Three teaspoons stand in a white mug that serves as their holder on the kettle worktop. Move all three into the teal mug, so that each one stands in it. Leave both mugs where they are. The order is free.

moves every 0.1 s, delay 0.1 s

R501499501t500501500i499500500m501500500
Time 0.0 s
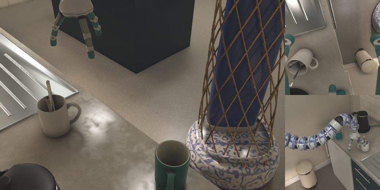C537 R457598437500600500600500499142t500418647i571541647m429541647e503535484

R495498495498502500500t500512500i490494500m510494500e496503495
R486498486494504499500e490504489
R475499475490507498500t500510499i491495499m509495499e484503479
R468500466487509497500t500507499i491495499m509495499e479502473
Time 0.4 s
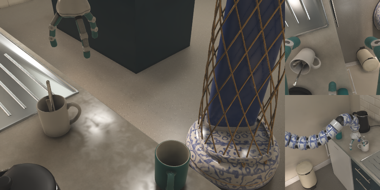C537 R453597434501600495600499496124t500430647i560535647m440535647e500536481

R463500460486511496500t500506500i490495500m510495500e474500470
R460498456485512495500t500505500i490494500m510494500e468496470
R458498453484512495500t500506500i489494500m511494500e466490471
R466504458486510496500t500507500i490494500m510494500e473486473
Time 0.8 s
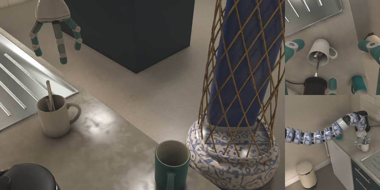C537 R441599420506598480598490484101t500438647i549528647m451528647e492535471

R476511466490507498500t500508500i490494500m510494500
R489514479494505499500t500508500i490494500m510494500
R496510490t500509500i490494500m510494500
Rt500509500i490494500m510494500
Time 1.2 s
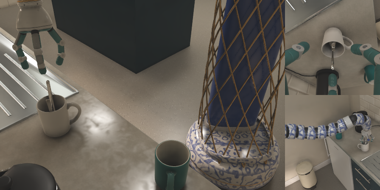C537 R435602410508596471597486479076t500448646i537521647m463521647e487531465

R501501500t500510500i490494500m510494500
Rt500512500i490494500m510494500
Rt500512500i489494500m511494500
R501499501t500512500i491495500m509495500
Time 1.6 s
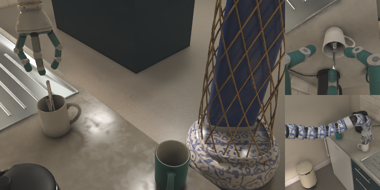C537 R435602410507595471597486478048t500461647i525515647m475515647e487532465

Rt500512500i495497500m505497500
Rt500512500i497498500m503498500
R502498502t500502500i496498499m504498499
Rt500506497i488493495m512493495
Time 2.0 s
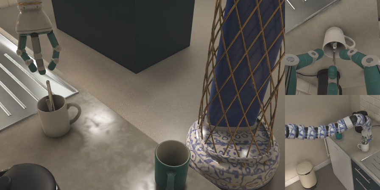C537 R435602410507595471597486478031t500474647i519511647m481511647e487532465

Rt500501499i499499499m501499499
R502498502t500507498i495497497m505497497
Rt500510497i492495496m508495496
Rt500510497i490494495m511494495
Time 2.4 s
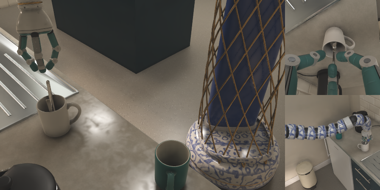C537 R435602410507595471597486478015t500480644i512507643m488507643e488532466

Rt500497503i507504504m493504504
R502502500t500494504
R503511499t500494503
R504520497
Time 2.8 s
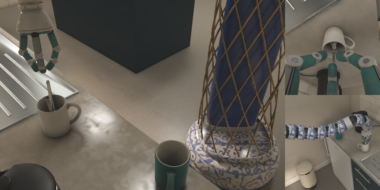C537 R436603410507595471597486478024t500479646i517510646m483510646e488533465

R505526495
R505529494i501501500m499501500
R505528493
R504524494
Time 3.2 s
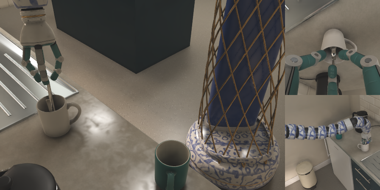C537 R437612408508595471597486478027t500478646i519511647m481511647e488536463

R502514496
hold
R502502500
Rt500505500i495497500m505497500
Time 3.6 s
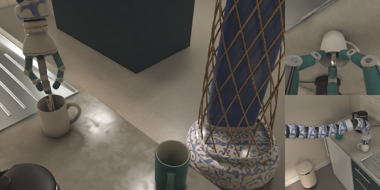C537 R437616407507595471597486478028t500478646i519511647m481511647e488537462

hold
Ri495497500m505497500
R502498501t500505500i495497499m505497499
Ri495497500m505497500
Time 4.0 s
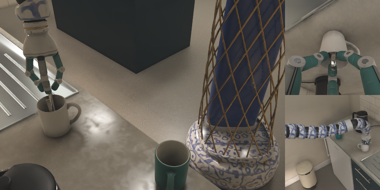C537 R437616407507595471597486478016t500484646i514508647m487508647e489537462

Rt500505500i495497500m505497500
Rt500505500i496497500m504497500
Rt500499500i499500500m505497500
Rt500502499i497498498m502499499
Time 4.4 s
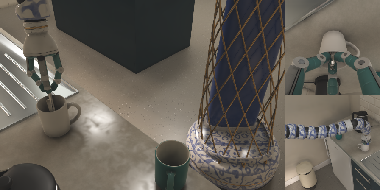C537 R437616407507595471597486478008t500487647i511506648m491505647e489537462

Rt500505497i492495495m506497496
Rt500505498i495496497m503498497
hold
Ri498497499
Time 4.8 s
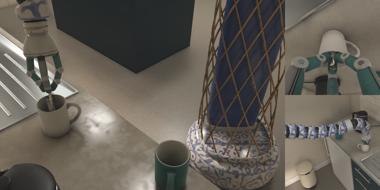C537 R437616407507595471597486478005t500488646i508506646m492505646e489537462

hold
hold
R502487501
R503475500
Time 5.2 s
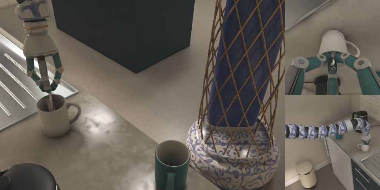C537 R437616407507595471597486478005t500488646i509506647m492504646e489537462

R504462499i497495498m502499499
R504454499
R504447499e500476500
R505445499t500504498i496495497e499472498
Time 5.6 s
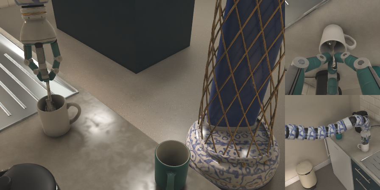C537 R438603406507595471597487478005t500488646i509505647m492504646e490534463

R503447500t500505498m503499499
R503456501
R501471501
Ri496494497
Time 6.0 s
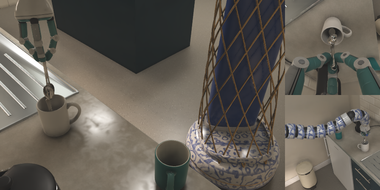C537 R439589406506595471597487478004t500488646i509505647m493504646e489527463

hold
R501496502
hold
hold
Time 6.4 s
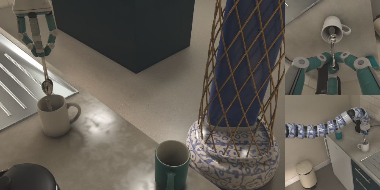C537 R439588406507595471597486478004t500488647i509505647m493504646e489525463

hold
hold
R512498492499500500500m501499500
R524497482498500500500
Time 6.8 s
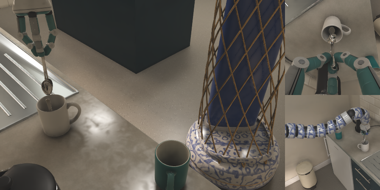C537 R439588405507595471597486478004t500488647i509505647m493504646e489526463

R539496470497499500500
R550495462496499499500
R558495457496499499500
R561494456495500499500
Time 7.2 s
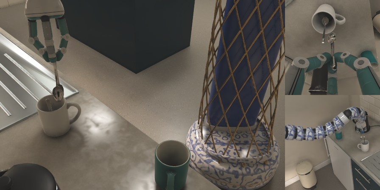C537 R452586395507594468597485479005t500488647i509505647m493504646e496531461

R564496458495500498500
R565495460495499497500
R566494462495499497500
R567495464495499497500
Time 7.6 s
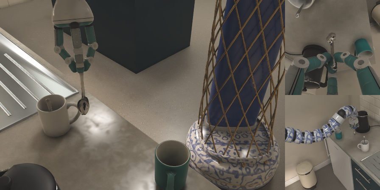C537 R472585382509593463596483480005t500488647i509505647m493504646e504538459

R569496466496499496500
R570495467495499496500e527513489
R570493470495499496500e526509491
R571497473496499496500e527512492
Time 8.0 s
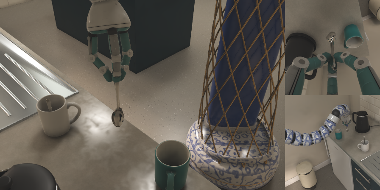C537 R494584371513590459596478482005t500488647i509505647m493504646e513543455

R569503476496499496500
R563511478496499496500
R548526484
R531542491
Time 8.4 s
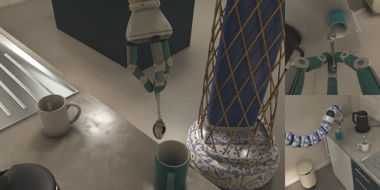C537 R513587364516588456595474483005t500488647i509505647m493504646e522549453

R516554496
R507558500
R502553501
R501546502
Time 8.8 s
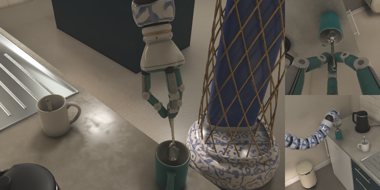C537 R517604362518588455595473484005t500488647i510505647m493504646e527559454

R501538502
R501530502
R501520502
hold
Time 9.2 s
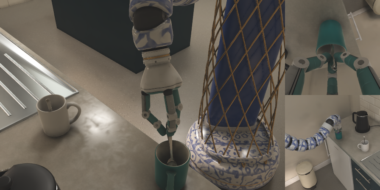C537 R517615362518588455595473484005t500488647i510505647m493504646e529564455

hold
hold
hold
hold
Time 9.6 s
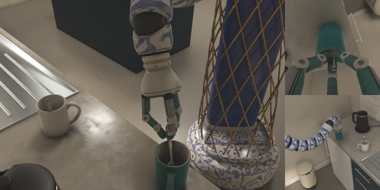C537 R517616363517588455595473484005t500488647i509505647m493504646e529565455

hold
Rt500503498i497497498m501500499
Rt500501500i500499500m501500500
Rt500498500i502501500m498501500
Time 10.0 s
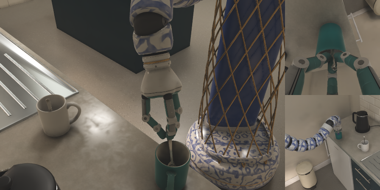C537 R517616363517588455595473484005t500488647i510505647m492504646e529565455

Rt500496500i503502500m496502500
Rt500492500i507504500m491505500
Rt500493500
Rt500497500
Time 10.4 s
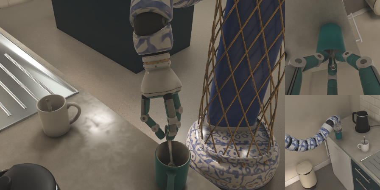C537 R517616363517588455595473484019t500481647i515508647m486508646e529565455

Ri501501500
hold
hold
R499487506
R497476511
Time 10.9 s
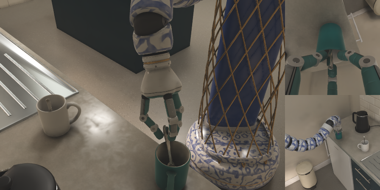C537 R517615363517588455595473484022t500480647i517509647m483509647e529565456

R491465515501502500500
R483461516503505500500
R472464513505511501500
R461472510508516502500
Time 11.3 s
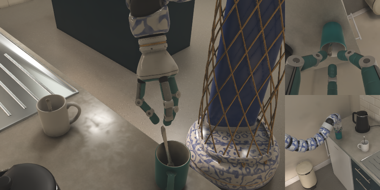C537 R512605367515589456594474479022t500481647i516509647m483509647e525559458

R455483509510520502500
R451488507510522502500
R449491508510523503500
R449494509510523503500
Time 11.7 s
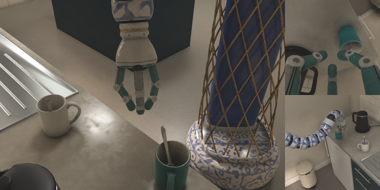C537 R497600369504593464587479456022t500481647i516509647m483509647e521551453

R449498511510523503500e498472476
R449497512510523504500e501469472
R449497513509523504500
R449497515509523504500
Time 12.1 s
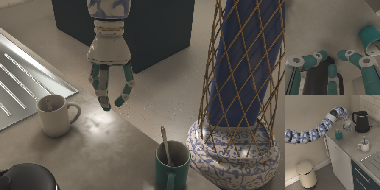C537 R480600372494596474574487434022t500481647i516509647m483509647e521542446

R449499517509523505500
R451499518510523505500e497472465
R451500519510523505500e489475467
R451499520509523505500e482475470
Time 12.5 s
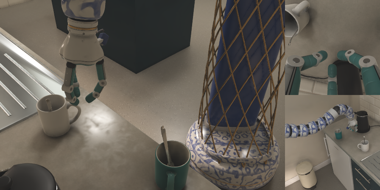C537 R463601378485598486556497417022t500481647i516509647m483509647e520533436

R453501520509522505500e479473474
R457501519508521505500e476470477
R465506516506516505500e478471481
R474511514504510504500e480475487
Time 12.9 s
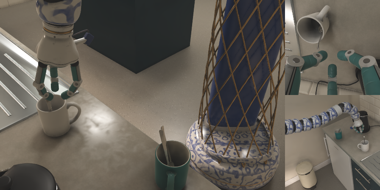C537 R448602383479598499535507407022t500481647i516509647m483509647e513525428

R485512510e486482493
R493509508e490489496
Re495494498
hold
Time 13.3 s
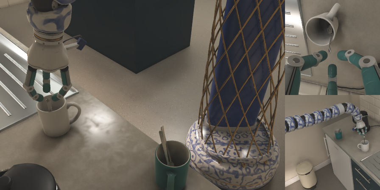C537 R444606385477597502531509405022t500481647i516509647m483509647e510521427

R501498501
hold
hold
hold
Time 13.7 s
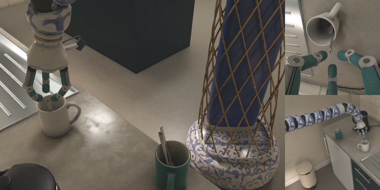C537 R444606385477597502531509405022t500481647i516509647m483509647e510520427

R502498502
hold
hold
R501503505
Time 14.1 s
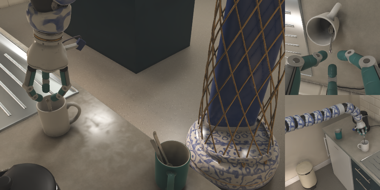C537 R444606386477597502531509405022t500481647i516509647m483509647e510521427

R499509508
R499515510
R499518509
R499519507
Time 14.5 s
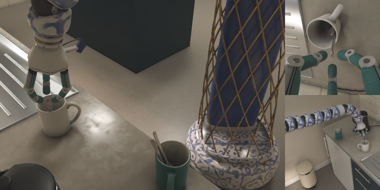C537 R443610388477597502531509405022t500481647i516509647m483509647e509523428

R500517505
R500511504
hold
hold
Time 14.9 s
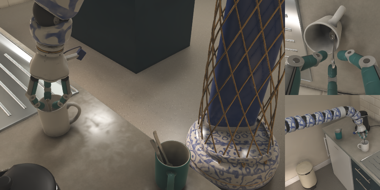C537 R443615388477597502531509405022t500481647i516509647m483509647e508524429

R502500502t500505500i495497500m504498500
R502499502
Rt500505500i495497500m504498500
Rt500505500i495497500m505498500
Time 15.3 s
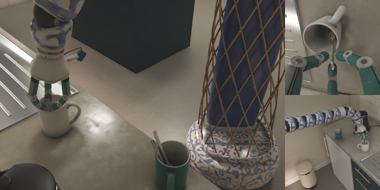C537 R442615388477597502531509405013t500485647i512507647m487508647e508524429

Rt500505500i495497500m504498500
Rt500505500i495497500m505497500
Rt500505500i494497499m505497500
Rt500505500m505497500
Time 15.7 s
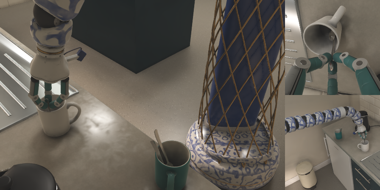C537 R443615388477597502531509405003t500491647i507504648m491505647e508524429

Rt500502499i496498498m503498498
Rt500505497i494495496m506496496
hold
Rt500507497i493495496m507495496
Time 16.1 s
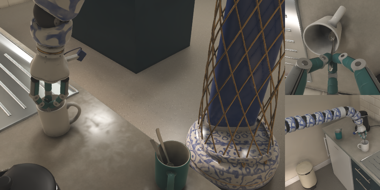C537 R443615388477597502531509405000t500492647i506504647m492505647e508524429

hold
hold
hold
hold
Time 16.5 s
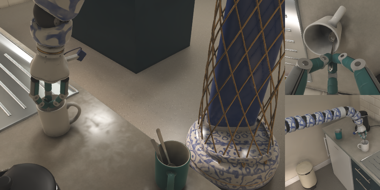C537 R443615388477597502531509405000t500492647i506503647m492505647e508524429

hold
R503498502
hold
Ri495496497
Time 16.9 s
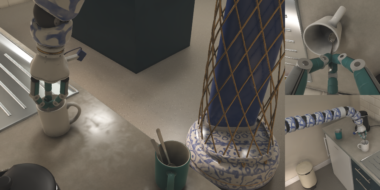C537 R443615389477597502531509405000t500492647i504503646m493505647e508525429

hold
hold
R501487504
R501475506i497496498m505495497
R500462508
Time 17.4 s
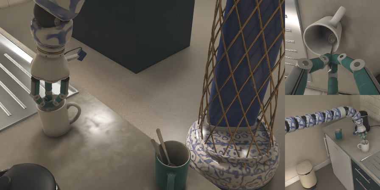C537 R443614389477597502531509405000t500492647i504503646m493505647e509524429

R499454509
R499448508e504476500
R500446508501501500500i496498498m505494497
R501449505
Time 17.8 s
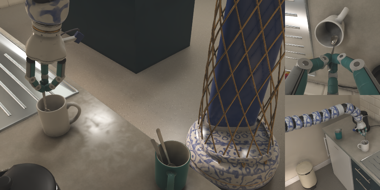C537 R442600391477597501531509405000t500492647i504502646m493505647e512518430

R502457503
R501471502
hold
Ri498498499m504493496
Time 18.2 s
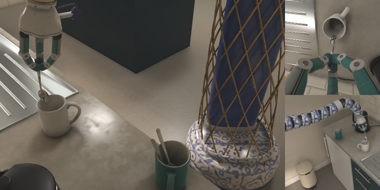C537 R442587392477597502530509405000t500492647i504502647m493505647e512513430

hold
R502497501
hold
R503498500
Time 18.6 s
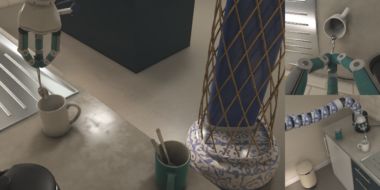C537 R442587392477597502530510405000t500492647i504502647m493504647e512513430

R512497493501498500500
R523496484501497500500
R538494472502494500500
R550493464502493500500
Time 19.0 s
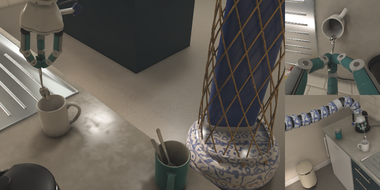C537 R446586389477597503532510406000t500492647i504502647m493504647e516514427

R557493460503492500500
R562494460503492499500
R562492460503492500500
R564491462503492500500
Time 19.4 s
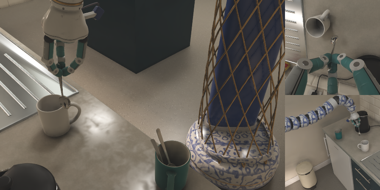C537 R463584376477597503540513409000t500492647i504502647m493504647e528518421

R566492464503492500500
R567492464503492500500
R568492468504492500500
R569493470504492500500
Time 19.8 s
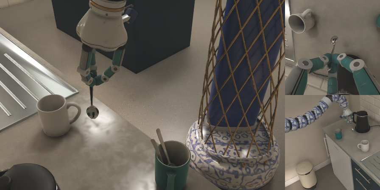C537 R483582365476597505548516414000t500492647i504502647m493504647e541520414

R570492471503492500500
R571492473503492500500
R571492476503492500500
R570495477503492500500
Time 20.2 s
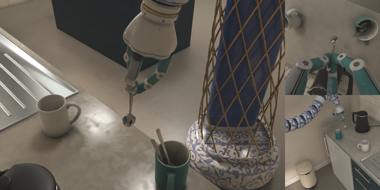C537 R505580356475597506555519419000t500492647i504502647m493504647e556521409

R562507482503493500500e544501486
R550523486502494500500e541501489
R534538492502496500500e532505494
R518547497e519511497
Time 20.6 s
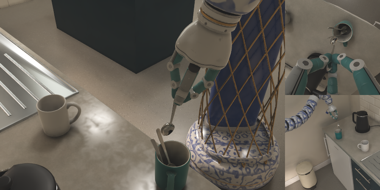C537 R524583350474596507561522424000t500492647i504502647m493504647e569522406

R508552500e509518499
R504557501e504522499
R502553502e502520499
R502547502e500518498
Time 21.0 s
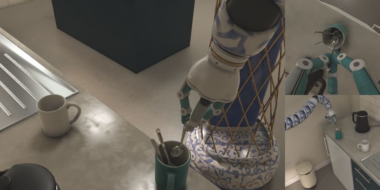C537 R526600349475596508562522425000t500492647i504502647m493504647e571528405

R502538502e500513499
R501531501e499508497
R501521502e499504497
Re499501498
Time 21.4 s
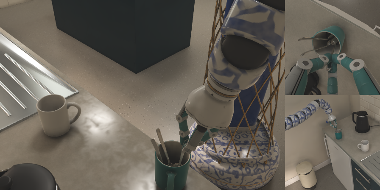C537 R527613350475596508562522425000t500492647i504502647m493504647e571531404

hold
hold
hold
hold
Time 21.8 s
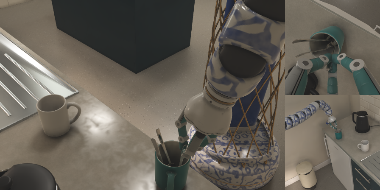C537 R526615349474596507562522425000t500492647i504502647m493504647e571532404

hold
hold
R500500501
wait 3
Rm504495498
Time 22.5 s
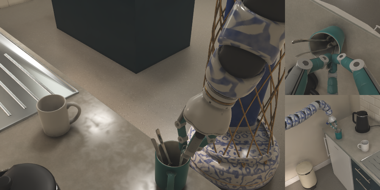C537 R526615349474596507562522425000t500492647i504502647m493504647e571531404

Rt500502499i499499500m502498499
Rt500499500i501500500m499500500
Rt500497500i503502500m498501500
Rt500495500i505503500m496502500
Rt500488499i512507500m489506499
Rt500491499m491505499
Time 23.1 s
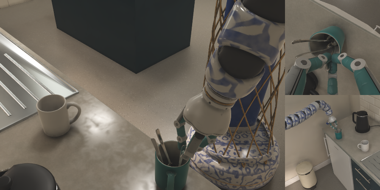C537 R526615349474596507562522425005t500488647i507504647m490506647e571531404

Rm495503500
Rt500499500
Rt500501500i501501500
hold
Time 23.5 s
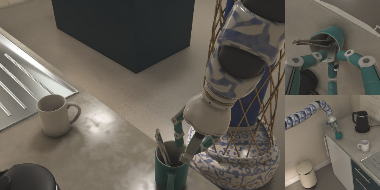C537 R526615349474596507562522425022t500481646i516509647m483510647e571531404

hold
R504486500
R506472498t500494500i505503500m495503500
R509457496t500486500i512507500m488507500
R510446493
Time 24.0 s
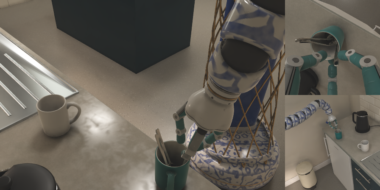C537 R527609349474596507562522425032t500475646i520512647m479512647e572530404

R512438493
R512435492e509461491
R511440493e512455489
R510451494e514454488
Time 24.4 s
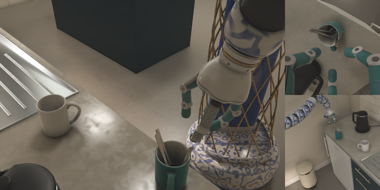C537 R530590346474596506562522425049t500467646i528516647m472516647e574521403

R508468497e512463490
Re507476494
R503492501
hold
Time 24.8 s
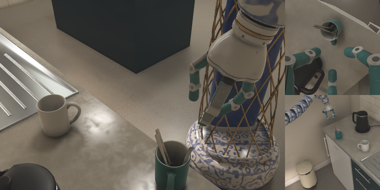C537 R532582345475596507562522425049t500467646i528516647m472516647e577512401

hold
hold
hold
hold
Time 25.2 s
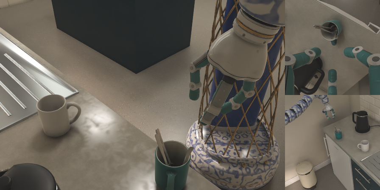C537 R532582345474596507562522425049t500467646i528516647m472516647e578512401

hold
hold
hold
hold
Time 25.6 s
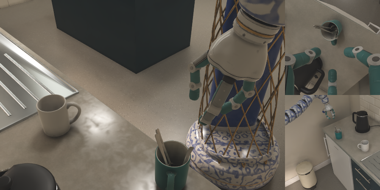C537 R532582345474596507562522425049t500467646i528516647m472516647e578512401

done
